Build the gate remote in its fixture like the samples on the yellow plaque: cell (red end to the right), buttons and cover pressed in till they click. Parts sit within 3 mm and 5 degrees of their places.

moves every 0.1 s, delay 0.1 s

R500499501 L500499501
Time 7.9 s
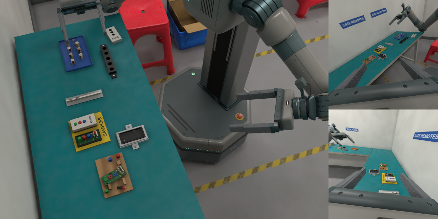C556 R430723479528527408404503472128e433770591 L556724400411542519528515595128e654756433

R500497501 L500496501
R500491501e500491500 L500490501e500491499
R500481502e500482500 L501481501e500482500
R501472502e499474500 L501472502e500473499
R501467502e498471499 L501468502e500470497
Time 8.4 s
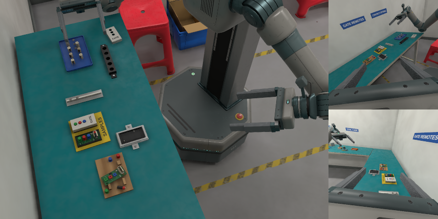C556 R430721479528527408404503472128e433767590 L556721400411542519528515595128e654754433

R501468501e497470498 L500467502e500470497
R500469501e498471498 L500469501e500471498
R500472501e500473499 L500471501e500472499
R500475502e502475500 L500475501e500474501
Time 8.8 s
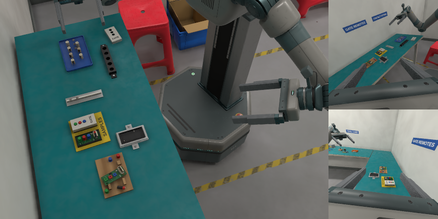C556 R430710479528527408404503472128e432757590 L556711400411542519528515595128e654744432

R500481502e505479502 L500481501e499479504
hold
R500496501
hold
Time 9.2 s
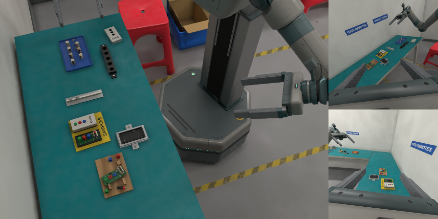C556 R430703479528527408404503472128e433750591 L556704400411542519528515595128e654736433

hold
hold
L501498502
hold
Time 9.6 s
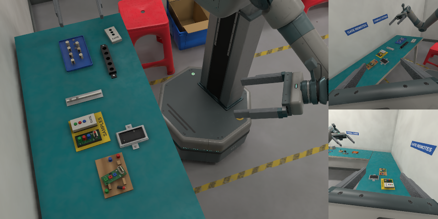C556 R430703479528527408404503472128e433750591 L556704400411542519528515595128e654736434

B500505500
B499515500
B498529500
B497541500
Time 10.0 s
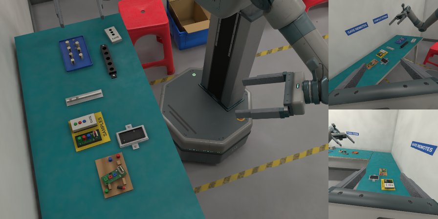C556 R432703477528527408404504472128e435750589 L558703399411542519528515595128e655736432

B496552500
B495560499
B495565499
B495567499
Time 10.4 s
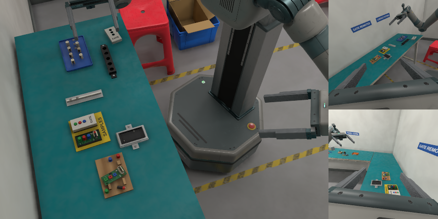C556 R448703461528527408404503472128e449750574 L574704382411542520528515595128e669736417

B495566500
B495563500
B496557500
B496549500
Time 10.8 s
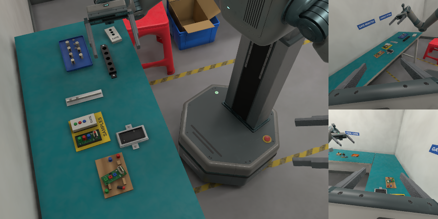C556 R466703441527528408404503472128e467750555 L592704362411541520528515595128e687736398

B497538500
B498525500
B499512500
hold
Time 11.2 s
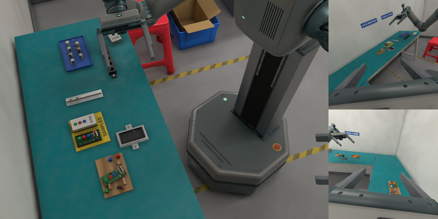C556 R476703430527528408404503473128e479750543 L602704351411541520528515595128e699736385

hold
hold
hold
hold
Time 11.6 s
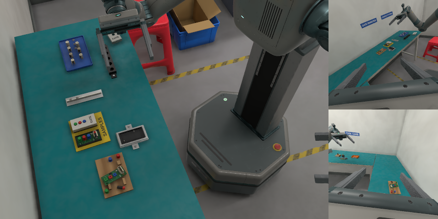C556 R475703431527527408404503472128e479750543 L601704352411542520528515595128e699736385

hold
hold
hold
R498503495502502500500
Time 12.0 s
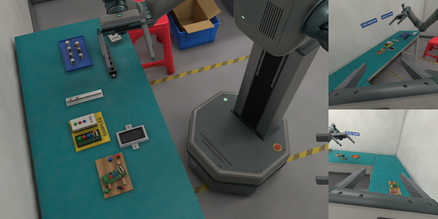C556 R476703431527527408404503472128e479750542 L602704352411542520528515595128e699736385

R496507487504506500500
R491515473509511500500
R487523462513517500472
R482532450518522499500e490492451
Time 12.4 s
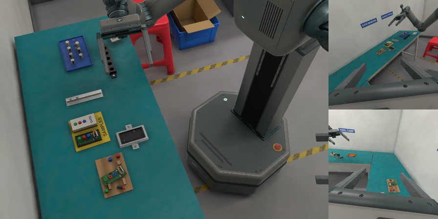C556 R474706425520533408402505480128e478749540 L602704352411542520528515595128e699736385

R480539442521526498500e494492436
R479545439523528496500e498492426
R479548440523530494500e504491423
R481552443523530492500e510491423
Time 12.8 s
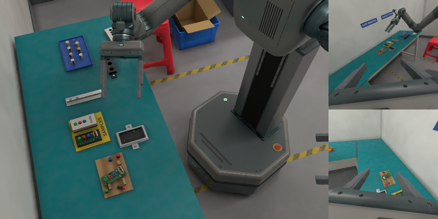C556 R467720405496555416401509510100e476747521 L602704352411542520528515595128e699736385

R482555446522530490500e513488426
R485558449521530488500e505478437
R486561453520530486500e494466448
R488563458518529485500e491461453
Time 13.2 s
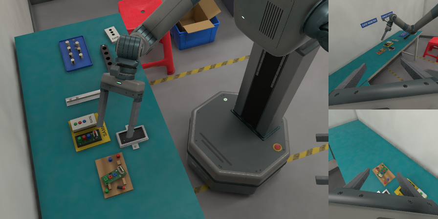C556 R462739386479575438412513546100e479743497 L602704352411542520528515595128e699736385

R489563463516528484500e497464454
R492558470513525485500e503470458
R494550476510522487500e508476462
R496536485506516490500
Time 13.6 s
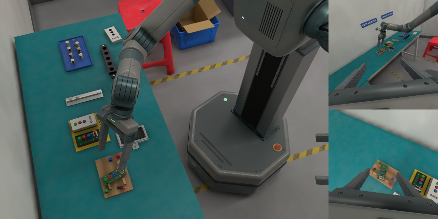C556 R458760373478589460433516573100e478731482 L602704352411542520528515595128e699736385

R499524491504510493500
R500512497
hold
R500501501
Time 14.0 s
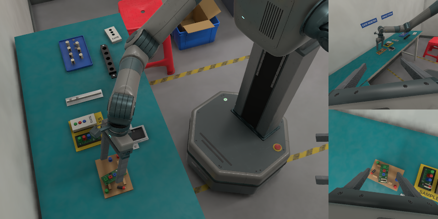C556 R458768370480593468444516581100e481727474 L602704352411542520528515595128e699736385

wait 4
R500498502
hold
hold
hold
R500502501500501500460
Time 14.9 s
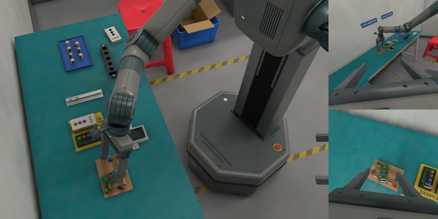C556 R458768370480593468444517581100e481727474 L602704352411542520528515595128e699736385

R500507501500501500460
R501514500499501500460
R501519500499501500460
R501520500500501500461
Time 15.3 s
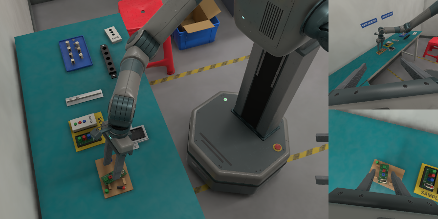C556 R458771370480592467445517582044e481728474 L602704352411542520528515595128e699736385

R500518500500500500500
R500514501
R500510501
hold
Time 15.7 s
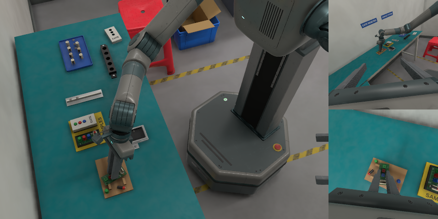C556 R458778369480592468445517582020e483730474 L602704352411542520528515595128e699736385

hold
hold
R501499501500500500481
hold
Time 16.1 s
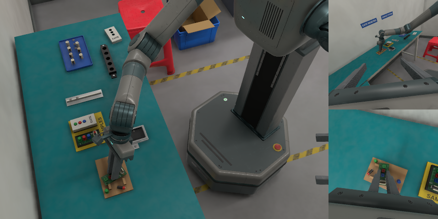C556 R458779369480592468445517582020e483730475 L602704352411542520528515595128e699736385

hold
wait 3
R500496501
R500493502
R501486503
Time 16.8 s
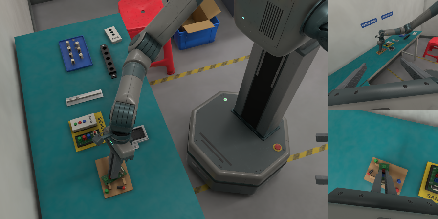C556 R458778369480593468445517582011e483730475 L602704352411542520528515595128e699736385

R503481506500502500500
R508476515502504500500e490491504
R515475526504507501500e485489509
R525481541508510501500e480487516
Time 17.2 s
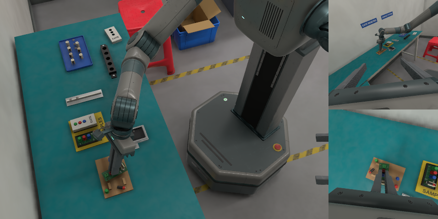C556 R459772372479593469447516583011e482729475 L602704352411542520528515595128e699736385

R534489552510512501500e477485519
R537500557511513500500e476482519
R534508554510512500500e478480517
R526511542508510499500e483481511
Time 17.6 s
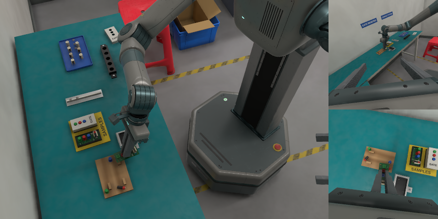C556 R470769388473595481458506591011e474725482 L602704352411541520528515595128e699736385

R517511529506507499500e488483505
R509507516504504499500e493488501
R504503508
hold
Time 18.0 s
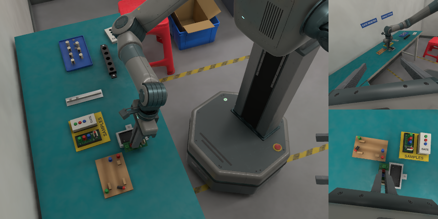C556 R475773397472596489466500594011e469719485 L602704352411541520528515595128e699736385

hold
hold
R499500505
R497500509
R495502516
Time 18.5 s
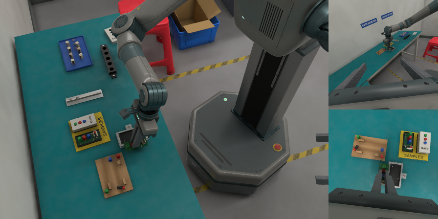C556 R475773398473596490466500594011e469719485 L602704352411542520528515595128e699736385

R493503521
R492504525
R491504526
R493505523
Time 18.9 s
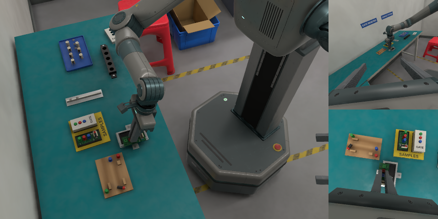C556 R473774405473596490466500594011e466720491 L602704352411542520528515595128e699736385

R495506517
R497507510
R499507505
R500507503
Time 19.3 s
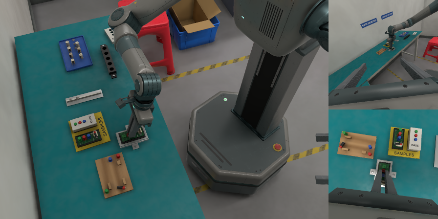C556 R471776410473596490466500594011e464721497 L602704352411542520528515595128e699736385

R500507502
R500506502
R500504501
hold
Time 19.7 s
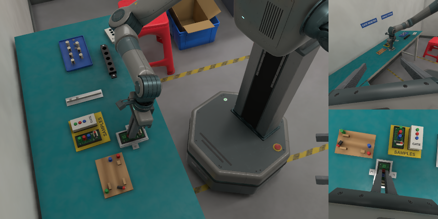C556 R471779410473596490466500594011e465722498 L602704352411542520528515595128e699736385

hold
hold
R500499501
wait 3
R500500501500500500510
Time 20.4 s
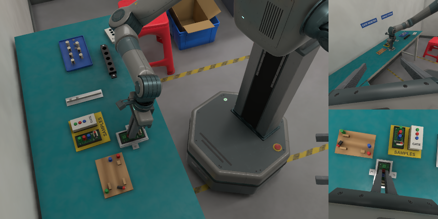C556 R471779410473596490466500594011e465722498 L602704352411542520528515595128e699736385

R500500501500500500505
hold
hold
hold
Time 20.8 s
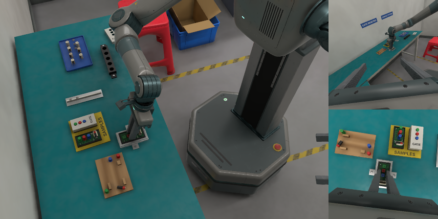C556 R471779410473596490466500594020e465722498 L602704352411542520528515595128e699736385

hold
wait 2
R500498501
R500497501
R500494501
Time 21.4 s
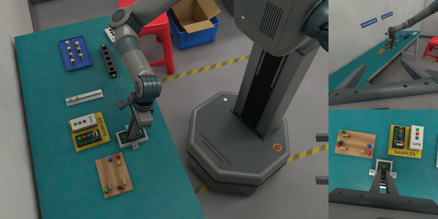C556 R471779410473596490466500594016e465722498 L602704352411542520528515595128e699736385

R500489501
R500483497499497501500
R498478488499492502500
R496476475498484503540
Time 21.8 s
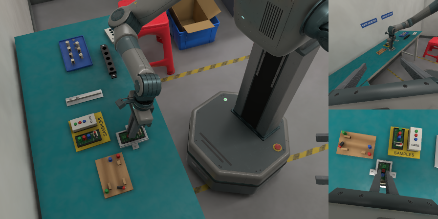C556 R471776410473596490465500594016e464721497 L602704352411542520528515595128e699736385

R494478459497475504540
R493482446496467505531
R492488434495461506500
R491494428494457506500
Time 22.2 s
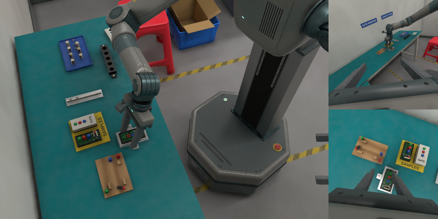C556 R469769398472594480443501582065e463715492 L602704352411542520528515595128e699736385

R491500424493455506500
R492505428492457505500
R494508437492462504500
R496509450492469502500
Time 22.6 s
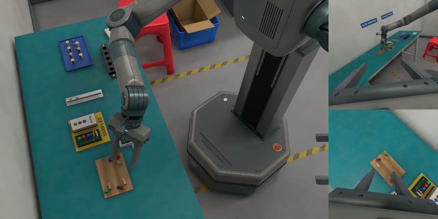C556 R467769373481591463411500545065e466710482 L602704352411542520528515595128e699736385

R497507466494478502500
R498505480495486501500
R499502491
R500501497
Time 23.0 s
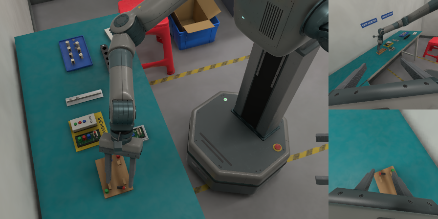C556 R466772359492588453401500516065e470710476 L602704352411542520528515595128e699736385

hold
hold
R500499501
R500499501500500500500
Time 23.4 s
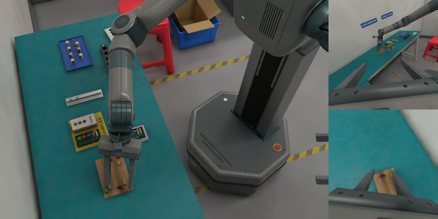C556 R465772357493587451401500514065e470710476 L602704352411542520528515595128e699736385

hold
R500499502500500500470
R500501501502499500500
R501504501505499499500
R501508501508498499500
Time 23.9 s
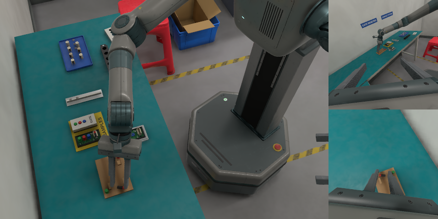C556 R465773358494588452401500514035e470710475 L602704352411542520528515595128e699736385

R502512501509498499500
R501514501
R502513502504499500500
R500510502
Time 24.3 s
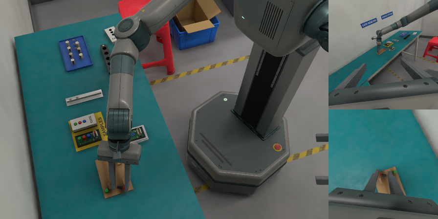C556 R466777357495592460401500512035e474709470 L602704352411542520528515595128e699736385

R500506502
hold
hold
hold
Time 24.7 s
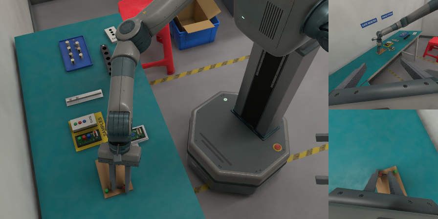C556 R466779357495592461401500511035e475710469 L602704352411542520528515595128e699736385

R500499501500500500466
hold
hold
hold
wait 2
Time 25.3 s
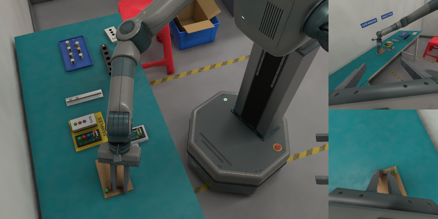C556 R466779357495592461401500511027e475710468 L602704352411542520528515595128e699736385

R501496502
R501493502
R501487502499499500500
R501482503500497500500
R503478507500490500500
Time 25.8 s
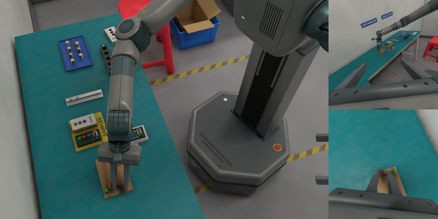C556 R466777358495592461401500511027e475709469 L602704352411542520528515595128e699736385

R507475512501482499500
R511477521502470500500
R515479528502460500500
R518485536502452500500
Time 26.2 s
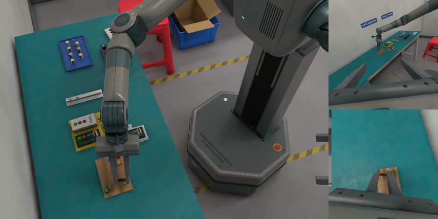C556 R468770362504593462401499488027e471705472 L602704352411541520528515595128e699736385

R520490541503448500500
R521494544503446501500
R521497545503445501500
R520499546502445502500
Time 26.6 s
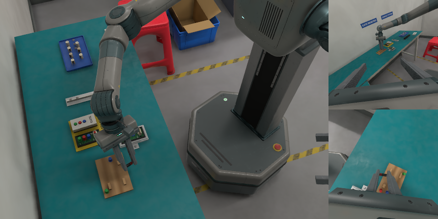C556 R474766375522594473425499434027e466703478 L602704352411542520528515595128e699736385

R519502547502445502500
R518505546501445502500
R517508545501446502500
R514510541501451502500
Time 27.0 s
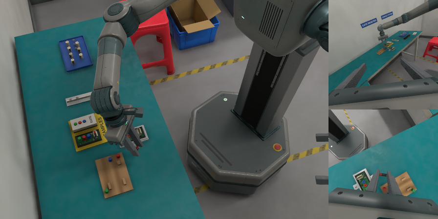C556 R480767390531595492479499402027e464702480 L602704352411542520528515595128e699736385

R512510535501457502500
R508509527501468502500
R505507518501477501500
R502504510500488501500
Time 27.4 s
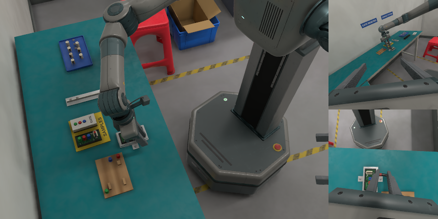C556 R484771401529595507527499404027e464702481 L602704352411542520528515595128e699736385

R501501505500494500500
hold
hold
hold
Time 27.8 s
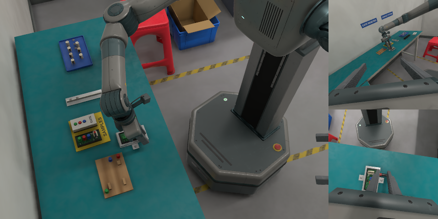C556 R484772403528595510534500406027e464702481 L602704352411542520528515595128e699736385

R500500504
R498500508
R495501516
R493501521
R492501525500499500500
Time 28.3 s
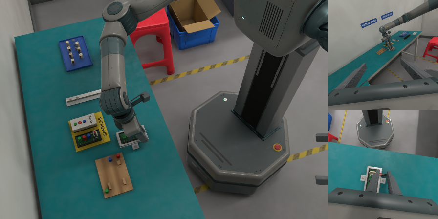C556 R483772405528596510534500406027e463703483 L602704352411542520528515595128e699736385

R493502525
R494504520
R496506514
R498507507
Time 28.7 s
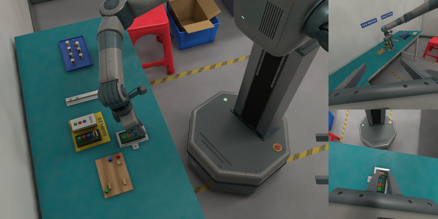C556 R481773413528596510535500406027e460704490 L602704352411542520528515595128e699736385

R500507504
R500505502
R500503502
R500501501
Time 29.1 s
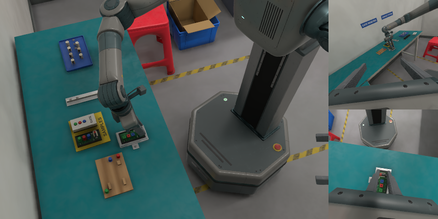C556 R480776414528596510535500406027e460705492 L602704352411542520528515595128e699736385

hold
hold
R500500501500500500510
R500500501500500500506
hold
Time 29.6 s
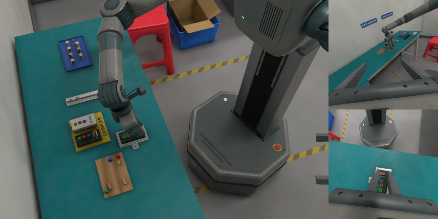C556 R480776413528596510535500406037e460705492 L602704352411542520528515595128e699736385

hold
R500498502
R500494502
R501490502
R503489502
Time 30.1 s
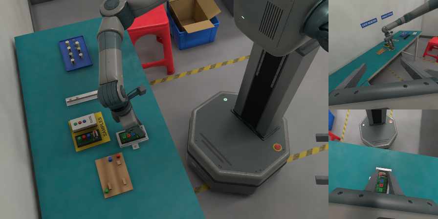C556 R480775414528596511535500406033e460705492 L602704352411542520528515595128e699736385

R504491502
hold
hold
hold
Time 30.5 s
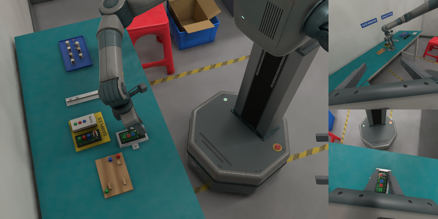C556 R481773414528596511535500406033e459703492 L602704352411542520528515595128e699736385

R500499501499500500467
hold
hold
R500499501500500500500
R500500501
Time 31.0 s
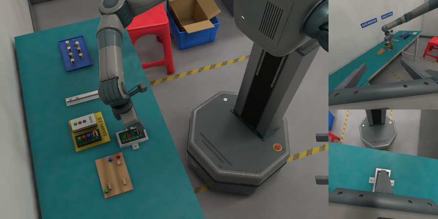C556 R481773414528596510535500406000e459704492 L602704352411542520528515595128e699736385

R500501501
R500503501
R500505501
R500508501
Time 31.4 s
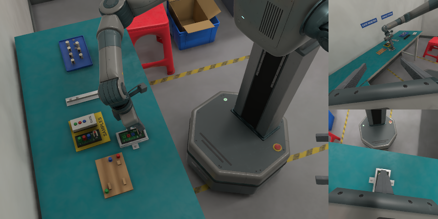C556 R481773414528596510535500406000e459704492 L602704352411542520528515595128e699736385

R501511502
R501513502
R501513502
R501513502
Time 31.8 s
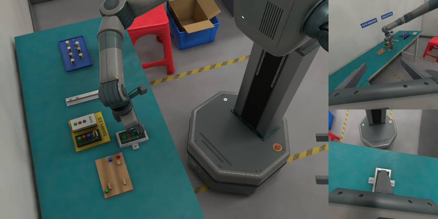C556 R481776414528596510535500406000e460705492 L602704352411542520528515595128e699736385

hold
R501512502
hold
hold
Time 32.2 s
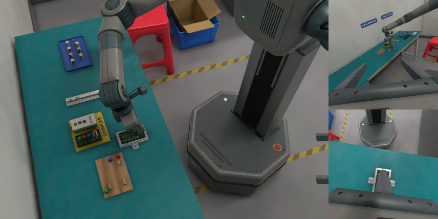C556 R481776414527596510535500406000e460705492 L602704352411541520528515595128e699736385

R501510502
R501507502
R501501502
R501495501500502500500
R500488499500509500500
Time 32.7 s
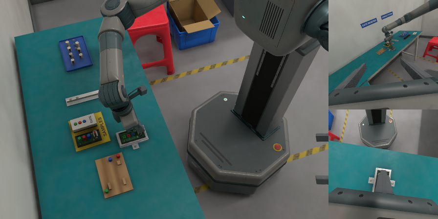C556 R481776414527596510535500406000e460705492 L602704352411542520528515595128e699736385

R497481496500517499500
R494479491500527499500
R490482487500536499540
R486488482500544499540
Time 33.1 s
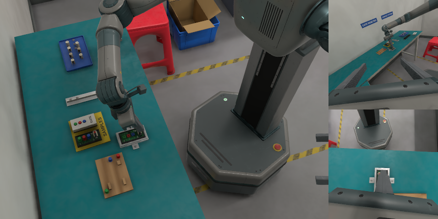C556 R480771412529595506520500402000e459704493 L602704352411542520528515595128e699736385

R483491479499549498536
R482495477499552498500
R481496477498553498500
R480498477498553498500
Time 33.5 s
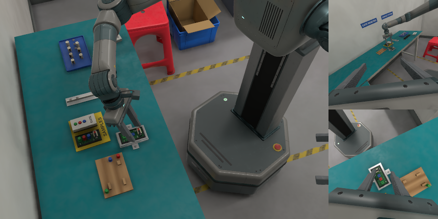C556 R475768405530595490466500406055e457704497 L602704352411542520528515595128e699736385

R479499478498552499500
R478500478498552499500
R477501479498553499500
R477502479498553499500
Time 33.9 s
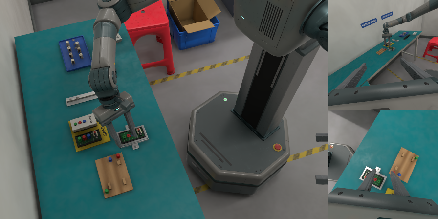C556 R468768397519594473418500442055e457705501 L602704352411542520528515595128e699736385

R478503480498553500500
R478505481498552500500e509512485
R478506483498552500500
R480507485498547500500
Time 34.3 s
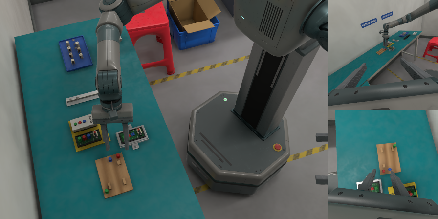C556 R460769390500594465400500500055e458708498 L602704352411542520528515595128e699736385

R483507489498541501500
R489506492498531501500
R492504496499522501500
hold
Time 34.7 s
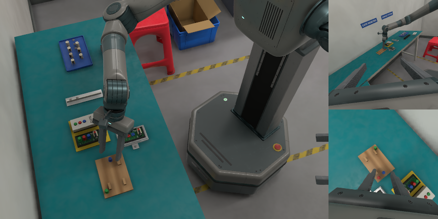C556 R455772385483593468412500548055e462711492 L602704352411542520528515595128e699736385

hold
hold
hold
R500504501500500500464
R500508501
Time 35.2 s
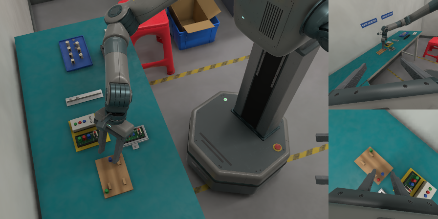C556 R453773384479593470418500557055e463712490 L602704352411542520528515595128e699736385

R500514501
R500516502
R500514502
R500510502
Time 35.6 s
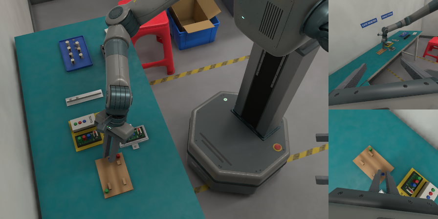C556 R453777384479593470418500557019e464714490 L602704352411542520528515595128e699736385

R500504501
hold
hold
R500499501500500500482
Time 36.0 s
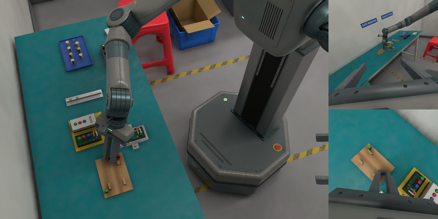C556 R453779384479593470418500557019e464715490 L602704352411542520528515595128e699736385

hold
hold
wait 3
R501497502
R501493502
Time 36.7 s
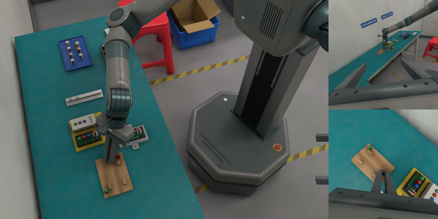C556 R453779384479593470418500557011e464715490 L602704352411542520528515595128e699736385

R501487502499501500500
R502482503499503500500
R509477508500508500500
R518475514500515500500
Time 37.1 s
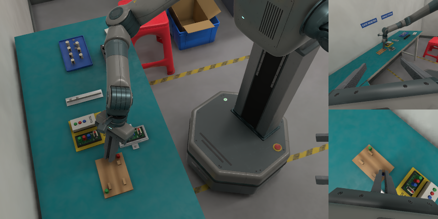C556 R454776385479593469418501558011e464714490 L602704352411542520528515595128e699736385

R532478523500524500500
R542485531500532500500
R545495534501534500500
R543502533501533500500e511513490
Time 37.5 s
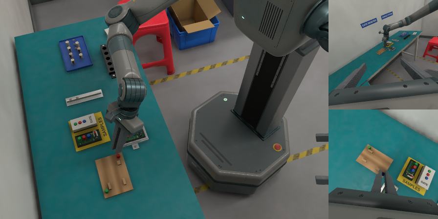C556 R462769391472593475434501575011e463714491 L602704352411542520528515595128e699736385

R533507526501526500500e508507490
R523508518501518500500e504501492
R512505510
R506502505500504499500
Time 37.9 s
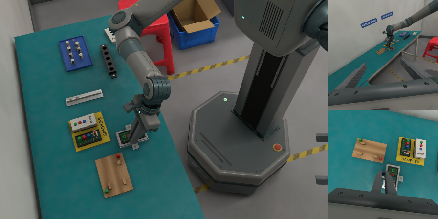C556 R474771400465593485462500592011e466717489 L602704352411542520528515595128e699736385

hold
hold
hold
hold
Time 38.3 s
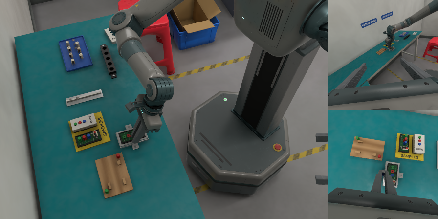C556 R475771401466593487465500594011e466717488 L602704352411542520528515595128e699736385

R499500504
R497501508
R495503515
R493504521
R492505523
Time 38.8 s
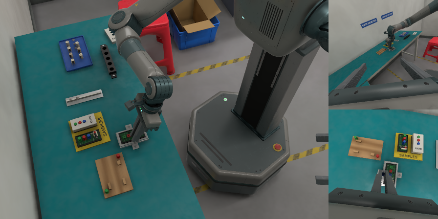C556 R474772404466593487465500594011e466718490 L602704352411542520528515595128e699736385

R493506521500501500500
R495507515
R497508509
R499508505
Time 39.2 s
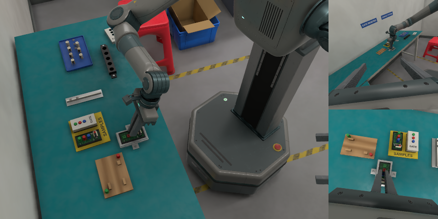C556 R472774410466593487466501594011e463719497 L602704352411542520528515595128e699736385

R499509503
R500510502
R500511502
R500514502
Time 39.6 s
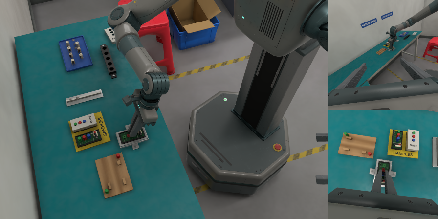C556 R472776410465593487466501594011e464720498 L602704352411541520528515595128e699736385

R500515502
hold
hold
hold
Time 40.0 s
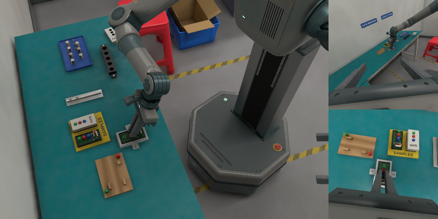C556 R472777410464592486466501594011e464721498 L602704352411541520528515595128e699736385

hold
R500507502
R500501502
R500500502
R500500502501500499512
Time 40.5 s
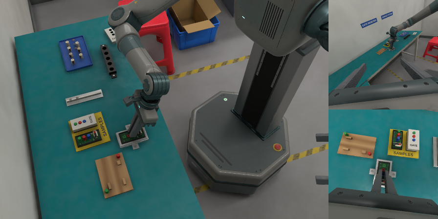C556 R472777410465593487466501594011e464721498 L602704352411542520528515595128e699736385

R500500502500500500500
hold
hold
hold
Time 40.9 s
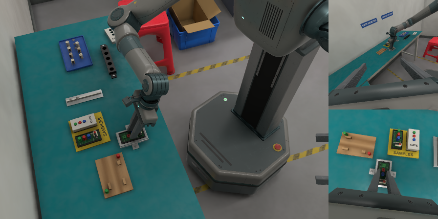C556 R472777410465593487466500594023e464721498 L602704352411542520528515595128e699736385

R501497501
R500494501
R500488500500499500500
R499484499500497500500
R496481494500490500500
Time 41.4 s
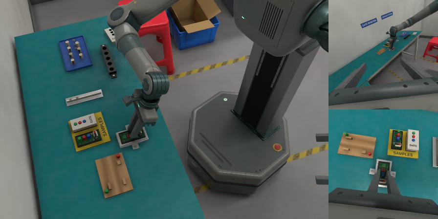C556 R472776410465593487465500594023e464720498 L602704352411542520528515595128e699736385

R493480487500482500532
R488484477500470500500
R484489470500460500500
R481497465500453500500
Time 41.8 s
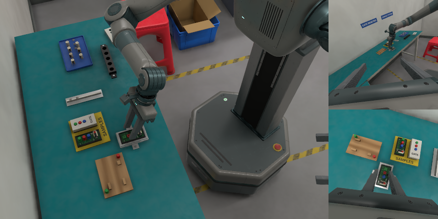C556 R470770406468593481449500586055e461715498 L602704352411542520528515595128e699736385

R480501463499450500500
R482506465499452500500
R485508470498457500500
R489508478499467500500
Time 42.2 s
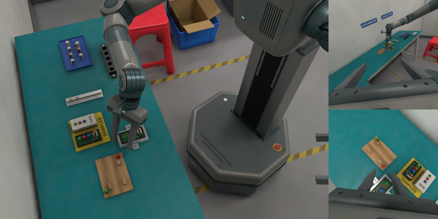C556 R464770394483593468411500547055e458709499 L602704352411542520528515595128e699736385

R493506486499477500500
R497503493499487500500
hold
hold
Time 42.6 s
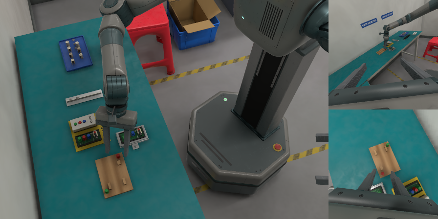C556 R461772388494593464401500516055e459708497 L602704352411542520528515595128e699736385

hold
hold
R500504501500500500464
R500508501
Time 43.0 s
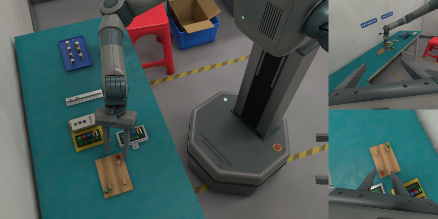C556 R461773387495593463401500515055e459708497 L602704352411542520528515595128e699736385

R501514501
R501516502
R501514502
R500510502
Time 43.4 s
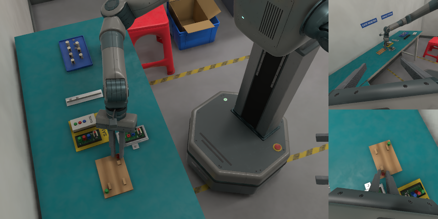C556 R461777387495593463401500515019e459710497 L602704352411542520528515595128e699736385

R500505501
hold
hold
hold
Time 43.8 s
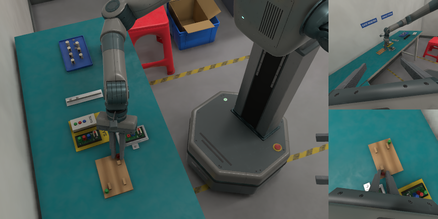C556 R461780388495593463401500515019e460712497 L602704352411542520528515595128e699736385

R500499501500500500481
hold
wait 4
R500496501
R501493501
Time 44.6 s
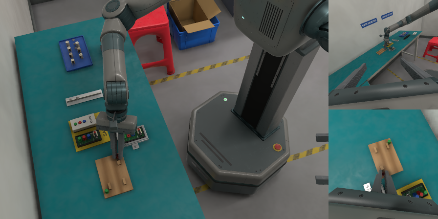C556 R461780387495593464401500515011e460711497 L602704352411542520528515595128e699736385

R501487502500501500500
R501483502500503500500
R502479504500510500500
R504477507500518500500e497490498
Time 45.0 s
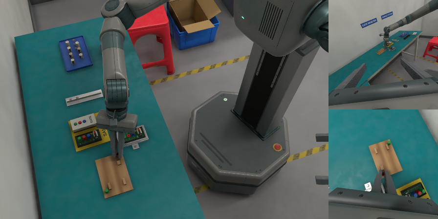C556 R461776388494593464401500516011e459710497 L602704352411542520528515595128e699736385

R509479511500530500500
R513482516500540500500
R518490519500547500500
R519497522500551500500
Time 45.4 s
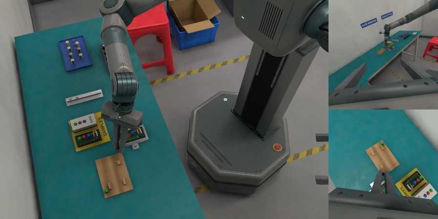C556 R463770390484593467410500543011e459708497 L602704352411542520528515595128e699736385

R519503521500549500500
R516506519500543500500
R512507514500533500500
R508506511500523500500
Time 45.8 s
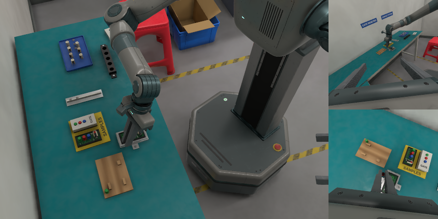C556 R469770397469593480447501585011e463713491 L602704352411542520528515595128e699736385

hold
hold
R501499502500502500500
R501499501
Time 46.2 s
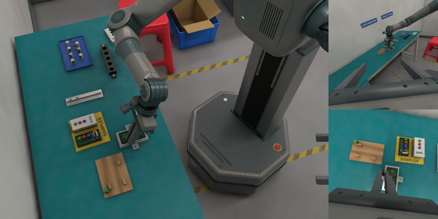C556 R471771400466593487465501594011e465716488 L602704352411542520528515595128e699736385

hold
hold
hold
R499500505
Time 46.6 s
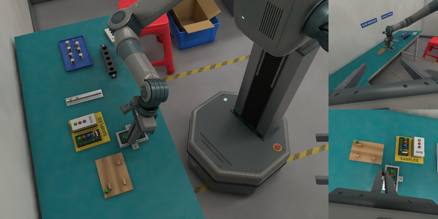C556 R471771400466593487466500594011e466716488 L602704352411542520528515595128e699736385

R497501509
R495503515
R493504520
R493506522
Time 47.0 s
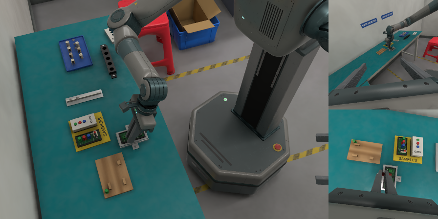C556 R470772402465593487466500594011e465716490 L602704352411542520528515595128e699736385

R493507521
R495508515
R497508509
R499508504
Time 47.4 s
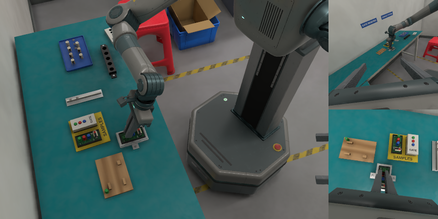C556 R468775408466593487466501594011e463718497 L602704352411542520528515595128e699736385

R500508502
R501509501
R501512501
R501514501
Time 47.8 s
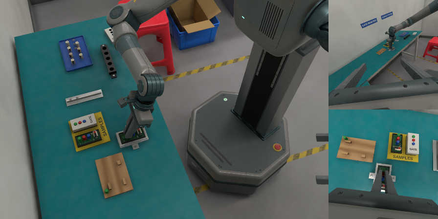C556 R468776409465593487466501594011e463719498 L602704352411541520528515595128e699736385

R501516502
hold
hold
hold
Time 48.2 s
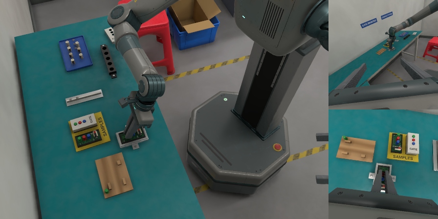C556 R468777409464592486466501594011e463719498 L602704352411541520528515595128e699736385

R500507502
R501502502
R501500501
R501500501501500499512
hold
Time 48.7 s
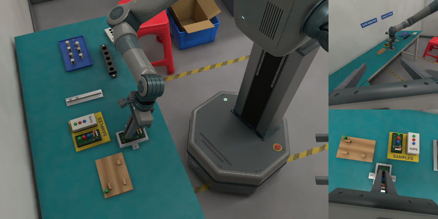C556 R468777409465593487466500594011e463719498 L602704352411542520528515595128e699736385

hold
hold
hold
R500497502
R500494501
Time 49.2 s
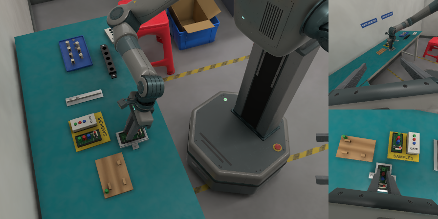C556 R468777409465593488466500594023e463719497 L602704352411542520528515595128e699736385

R499488500
R499483497499499500500
R496479488500497499500
R493478477500495499532
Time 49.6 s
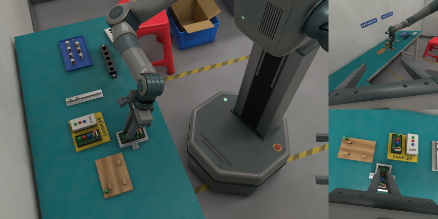C556 R468774408465593487466500594023e463718497 L602704352411542520528515595128e699736385

R488480460501492498500
R485485446501490498500
R481491435501488498500
R480497429500487498500
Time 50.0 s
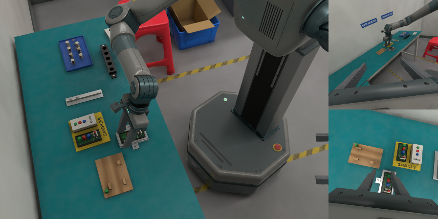C556 R464768397468594486458500591055e464712488 L602704352411542520528515595128e699736385

R479502430500487498500
R480505433500487498500
R482508441500488498500
R485510448500490499500
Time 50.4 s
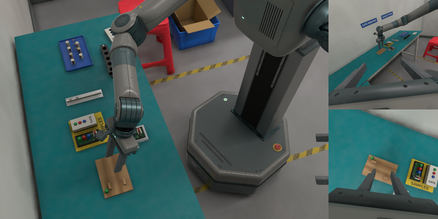C556 R458768373474595483446500584055e473706470 L602704352411542520528515595128e699736385

R488510459500492500500
R491509471500494500500
R494506483
hold
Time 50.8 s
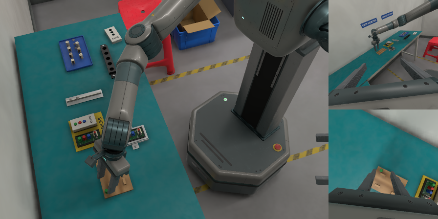C556 R454772357478596482437500578055e486701453 L602704352411542520528515595128e699736385

hold
hold
hold
hold
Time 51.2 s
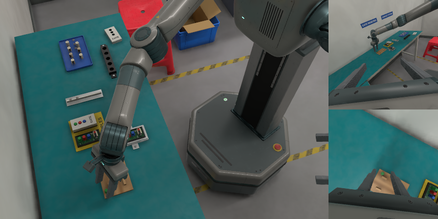C556 R453773355478596482436500577055e489700450 L602704352411542520528515595128e699736385

hold
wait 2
R501498503
hold
hold
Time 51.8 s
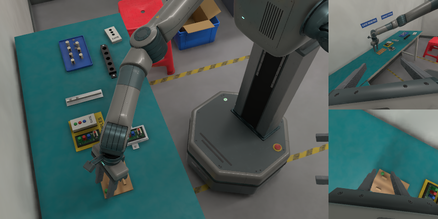C556 R453773355478596481436500577055e489700450 L602704352411542520528515595128e699736385

R501499502
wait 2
R501501501498499502464
R501503501497499504500
R501508502496500505500
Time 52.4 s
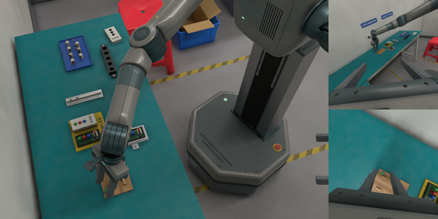C556 R453773355477595480436500577034e489700451 L602704352411542520528515595128e699736385

R500512502495500505500
R501513501496500504500
R501512501
R501509501
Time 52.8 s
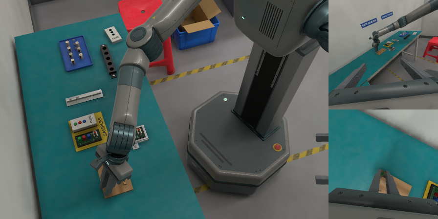C556 R453777355472593476436500576019e485705455 L602704352411542520528515595128e699736385

R500505502
R500501501
R500500502
R500499502500500500481
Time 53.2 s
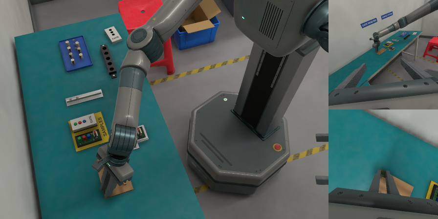C556 R453779355471593476436500576019e486706455 L602704352411542520528515595128e699736385

hold
hold
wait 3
R501496501
R501493502
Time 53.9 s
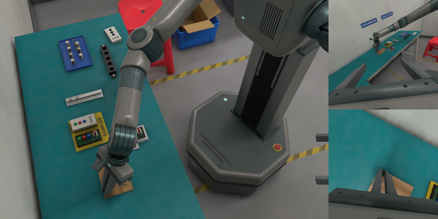C556 R453779355471593476436500576011e486706455 L602704352411542520528515595128e699736385

R501486503
R501481506500501500500
R505475515500504500500
R509473527500507500500
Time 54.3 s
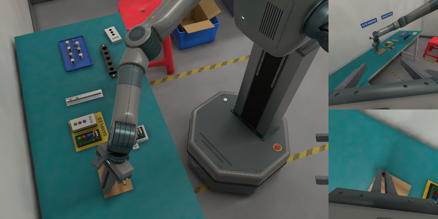C556 R453775356471593476436500577011e484705456 L602704352411542520528515595128e699736385

R515475544500510499500
R520481559500513499500
R524490570500516499500
R525499575501517499500
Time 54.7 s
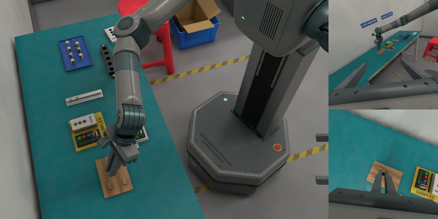C556 R458767370468592479446501584011e474705467 L602704352411541520528515595128e699736385

R524507570501516499500
R521511561501514499500
R516512545501510499500
R511510531501507499500
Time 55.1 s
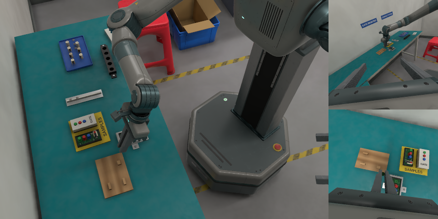C556 R466769392465592484461501592011e466711483 L602704352411541520528515595128e699736385

R506506517501504500500
hold
R501500503
hold
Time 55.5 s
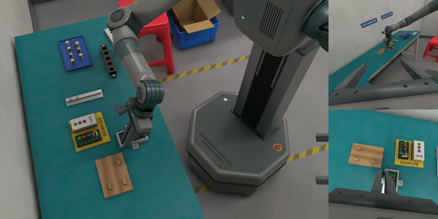C556 R468771398465593487465500594011e465714488 L602704352411542520528515595128e699736385

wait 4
R500499500
hold
hold
hold
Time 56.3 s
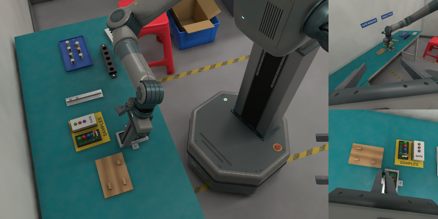C556 R467771398465593487466500594011e465714488 L602704352411542520528515595128e699736385

hold
R499500505
R498501509
R495503516
R493504521
R492506523
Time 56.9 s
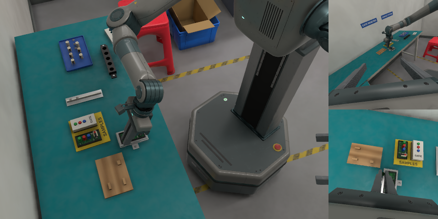C556 R467772400465593487465500594011e464715490 L602704352411542520528515595128e699736385

R494506521
R496507515
R498507509
R499508504
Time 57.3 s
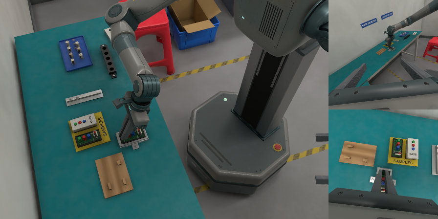C556 R464774406465593487465500594011e462716496 L602704352411542520528515595128e699736385

R500508502
R500510501
R500511501
R500514501
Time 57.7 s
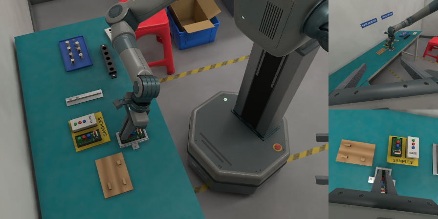C556 R464776407464592487466500594011e462717497 L602704352411541520528515595128e699736385

R500514501
R500515501
hold
hold
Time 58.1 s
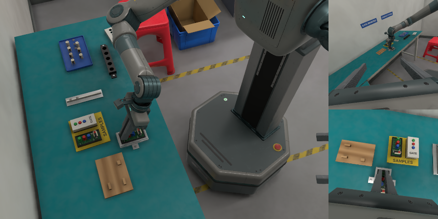C556 R464777407463592486466500594011e463718497 L602704352411541520528515595128e699736385

hold
R500507502
R500502502
R500501502
R500500502500500499511
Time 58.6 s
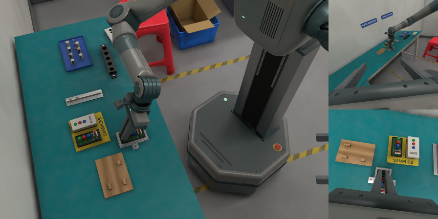C556 R464777407464592486466500594011e463718497 L602704352411542520528515595128e699736385

hold
hold
hold
R501498501
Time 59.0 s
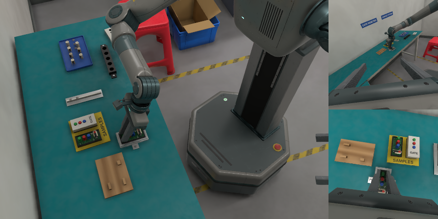C556 R464777407465593487466500594022e462718497 L602704352411542520528515595128e699736385

R501497501
R500494501
R500488502
R499483505500501500500
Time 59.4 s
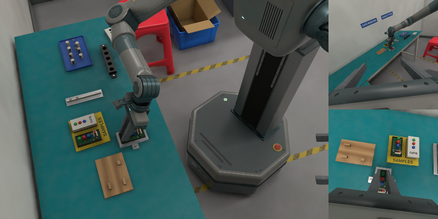C556 R464776407465593487466500594022e462717497 L602704352411542520528515595128e699736385

R498479515500504499500
R496479528500508499500
R493481546501513499500e488491528
R490484560501517499540e483483538
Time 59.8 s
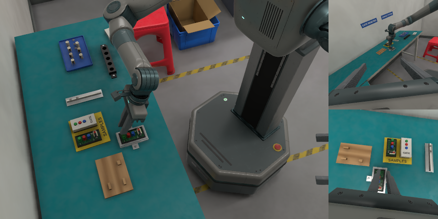C556 R463770413465593488471501596022e460715500 L602704352411541520528515595128e699736385

R488488571501521499540e479473547
R487493578500523498540e481474555
R487496582500524498530e485477559
R487498583500524498500e489479562
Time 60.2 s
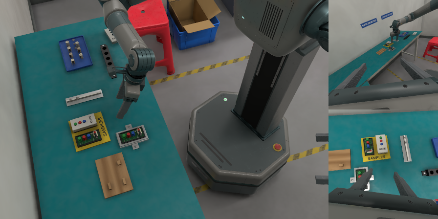C556 R459766436464593497494501600092e454708515 L602704352411541520528515595128e699736385

R487499583501524498500e494483563
R488500583501525498500e498486565
R488500583501525498500e503490568
R488501583500525498500
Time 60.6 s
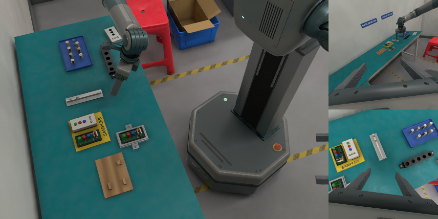C556 R454766463466594507522501598092e451702537 L602704352411541520528515595128e699736385

R488502582500524498500
R488503582500524498500
R488503581500524498500
R488504581500524499500
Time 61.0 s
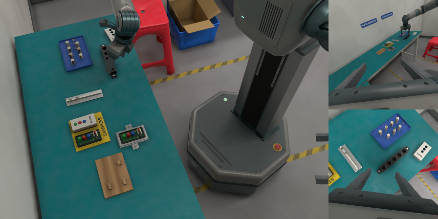C556 R450767490472595515548501588092e454699561 L602704352411541520528515595128e699736385

R489505580500524499500
R489506580500523499500
R489508579499523499500
R490510576499522499500
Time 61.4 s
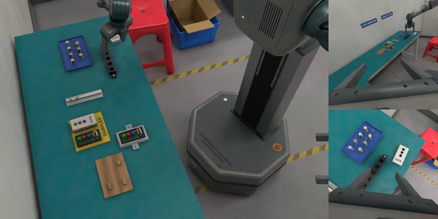C556 R445769517478595522571500571092e463693584 L602704352411542520528515595128e699736385

R491511567499520499500
R493510556499517499500
R495507539500512500500
R497505526500508500500
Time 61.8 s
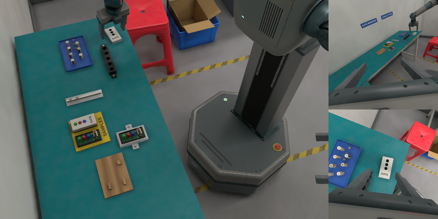C556 R442772539485596524585500553092e473685600 L602704352411542520528515595128e699736385

hold
R500501506500502500500
hold
hold
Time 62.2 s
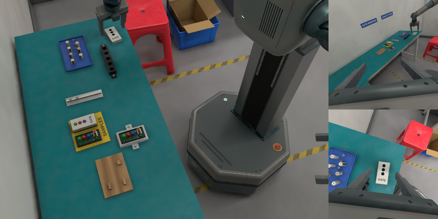C556 R441774544486596525587500548092e476683603 L602704352411542520528515595128e699736385

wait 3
R501499499
R501500499
hold
hold
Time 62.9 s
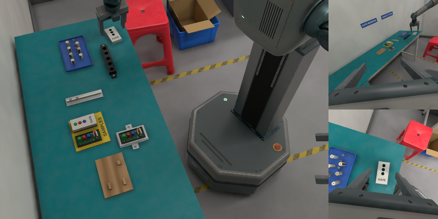C556 R441774543486596525588500548092e475683603 L602704352411542520528515595128e699736385

hold
R501502501500500500465
R500505501
R500511501
R500514501
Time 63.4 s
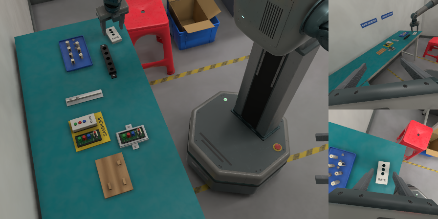C556 R441774543486596525588500548057e475683603 L602704352411542520528515595128e699736385

R500516501
R500514501
R500511501
R500507501
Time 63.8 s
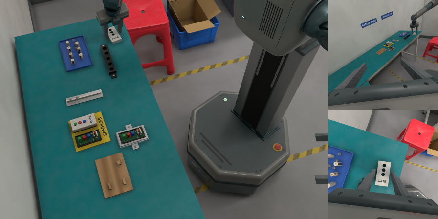C556 R441780544486596526588500548057e475685602 L602704352411542520528515595128e699736385

R501503500
hold
hold
hold
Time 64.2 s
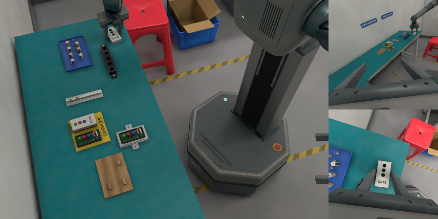C556 R441782544486596525588500548057e474686602 L602704352411542520528515595128e699736385

R500499500500500500460
R500499500500500500460
R500499500500500500460
R501499501500500500490
R501499501500500500490
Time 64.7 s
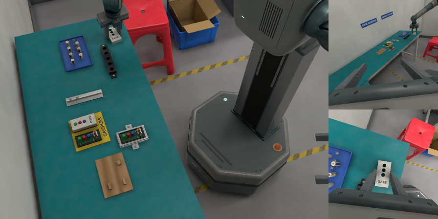C556 R441782544486596526588500548047e474686602 L602704352411542520528515595128e699736385

R501499501500500500490
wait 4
R501497500
R501494500
R501488499
R501483497500498501500
R502477489500495501500
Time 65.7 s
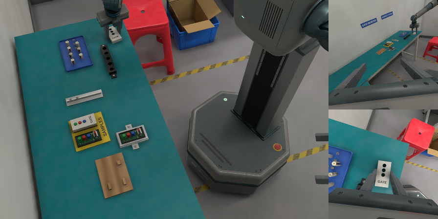C556 R441780544486596526587500548047e475686602 L602704352411542520528515595128e699736385

R505474478500491500500
R508474461500486500500
R510476447500481500500
R513481435500477500500e472517459
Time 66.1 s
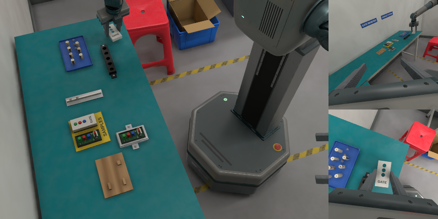C556 R442772537484596524583500556047e473685600 L602704352411542520528515595128e699736385

R514485428500475500500e469520451
R515489424500474500500
R515492422500474500500
R516495422500474500500
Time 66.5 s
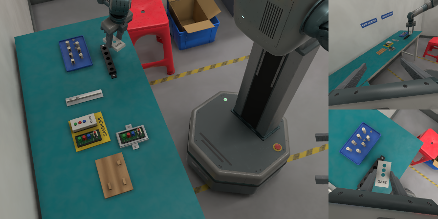C556 R447767514478596519564500577047e464692586 L602704352411542520528515595128e699736385

R516497422500474500500
R516498422499474500500e480518432
R516498422499474500500e483513431
R516500422499474500500e487512431
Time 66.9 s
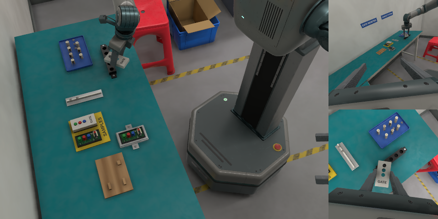C556 R452766488473596512538499592047e455700563 L602704352411542520528515595128e699736385

R517500421499473500500e490509432
R517503422499473500500
R517503422499473500500
R517505423499474500500
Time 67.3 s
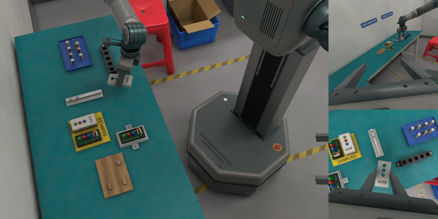C556 R458766461471596503508499600047e452703540 L602704352411542520528515595128e699736385

R516506426499475500500
R515507434499478500500
R512508446499481500500e506502457
R509506462499486501500e504499470
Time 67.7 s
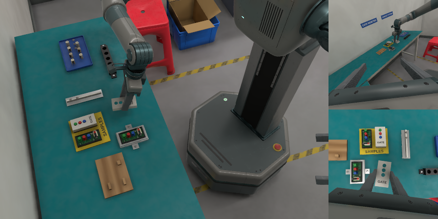C556 R464768435472596495479499598047e453706519 L602704352411542520528515595128e699736385

R505504476499491500500
R503502489
hold
hold
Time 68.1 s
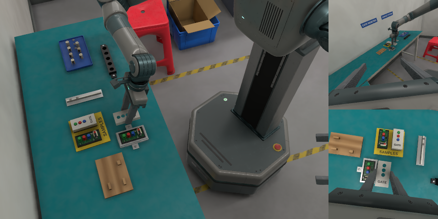C556 R466770424473596491466500594047e454706510 L602704352411542520528515595128e699736385

hold
hold
R500499501
R499499502
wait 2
R502499497
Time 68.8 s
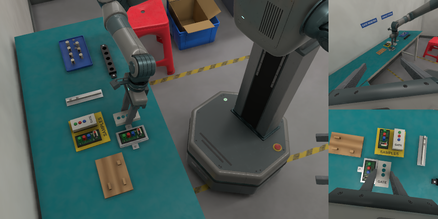C556 R466770424473596490466500594047e454706510 L602704352411542520528515595128e699736385

R504500491
R507501481
R510502474
R512503470
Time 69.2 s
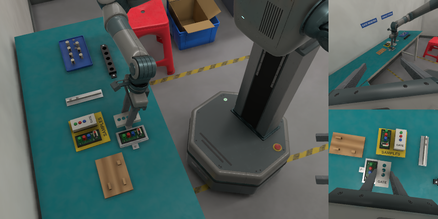C556 R467771422473596490466500594047e455706507 L602704352411542520528515595128e699736385

R511504471
R508507478
R505511487
R503512494
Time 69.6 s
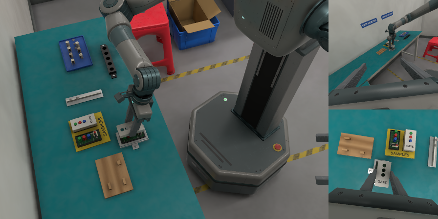C556 R471772412473596491466500594047e458707497 L602704352411542520528515595128e699736385

R501512499
R500510500
R500509501
R500510501
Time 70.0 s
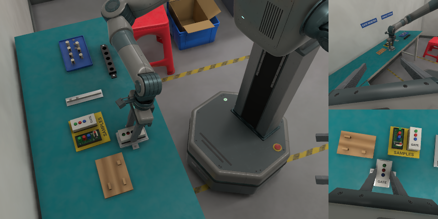C556 R471777410473596490466500594047e460710496 L602704352411542520528515595128e699736385

R500512501
R501513502
R501515502
hold
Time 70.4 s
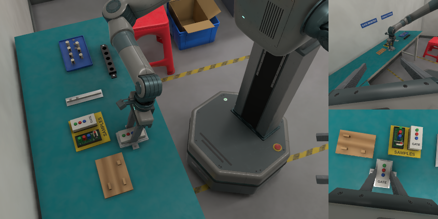C556 R471778410472596490466500594047e460711496 L602704352411541520528515595128e699736385

hold
R500507502
R500501502
R500500502
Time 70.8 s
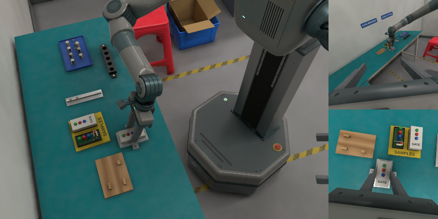C556 R471778410472595490466500594047e460711496 L602704352411541520528515595128e699736385

R501500502500500500510
hold
hold
hold
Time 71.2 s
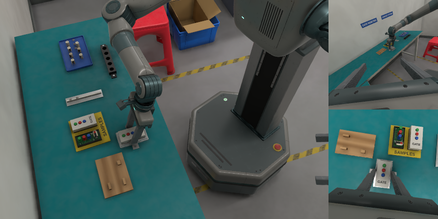C556 R471778410472596490466500594057e460711496 L602704352411542520528515595128e699736385

R500498501
R500496501
R500491501
R501483502
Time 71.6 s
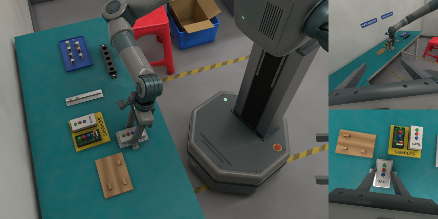C556 R471778410472596490466500594057e460711496 L602704352411542520528515595128e699736385

R502476505500500500523
R506469510
R511465516
R515463522
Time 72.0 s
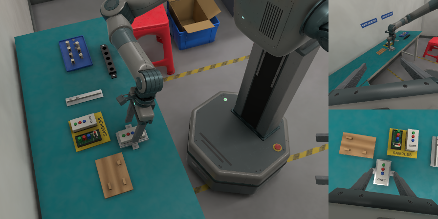C556 R472771411472596490466500594080e459708496 L602704352411542520528515595128e699736385

R516465525e491483511
R514471522
R510479516
R506489510
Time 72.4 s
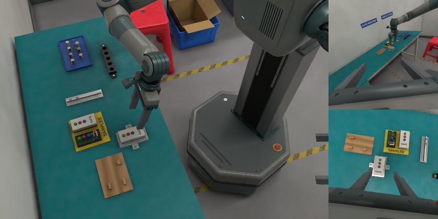C556 R477760418472595490466500594080e456702500 L602704352411541520528515595128e699736385

hold
hold
hold
hold
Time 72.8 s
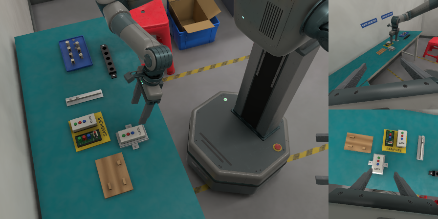C556 R478757420472596490466500594080e455701500 L602704352411542520528515595128e699736385

hold
hold
hold
hold
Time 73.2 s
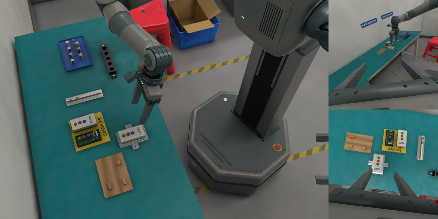C556 R478757420472596490466500594080e455701500 L602704352411542520528515595128e699736385

R500499501
hold
hold
hold
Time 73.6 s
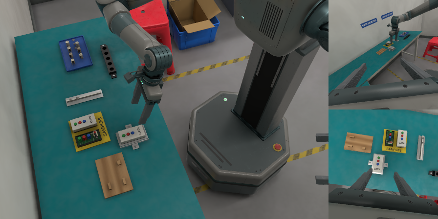C556 R478757420472596490466500594080e455701500 L602704352411542520528515595128e699736385

done
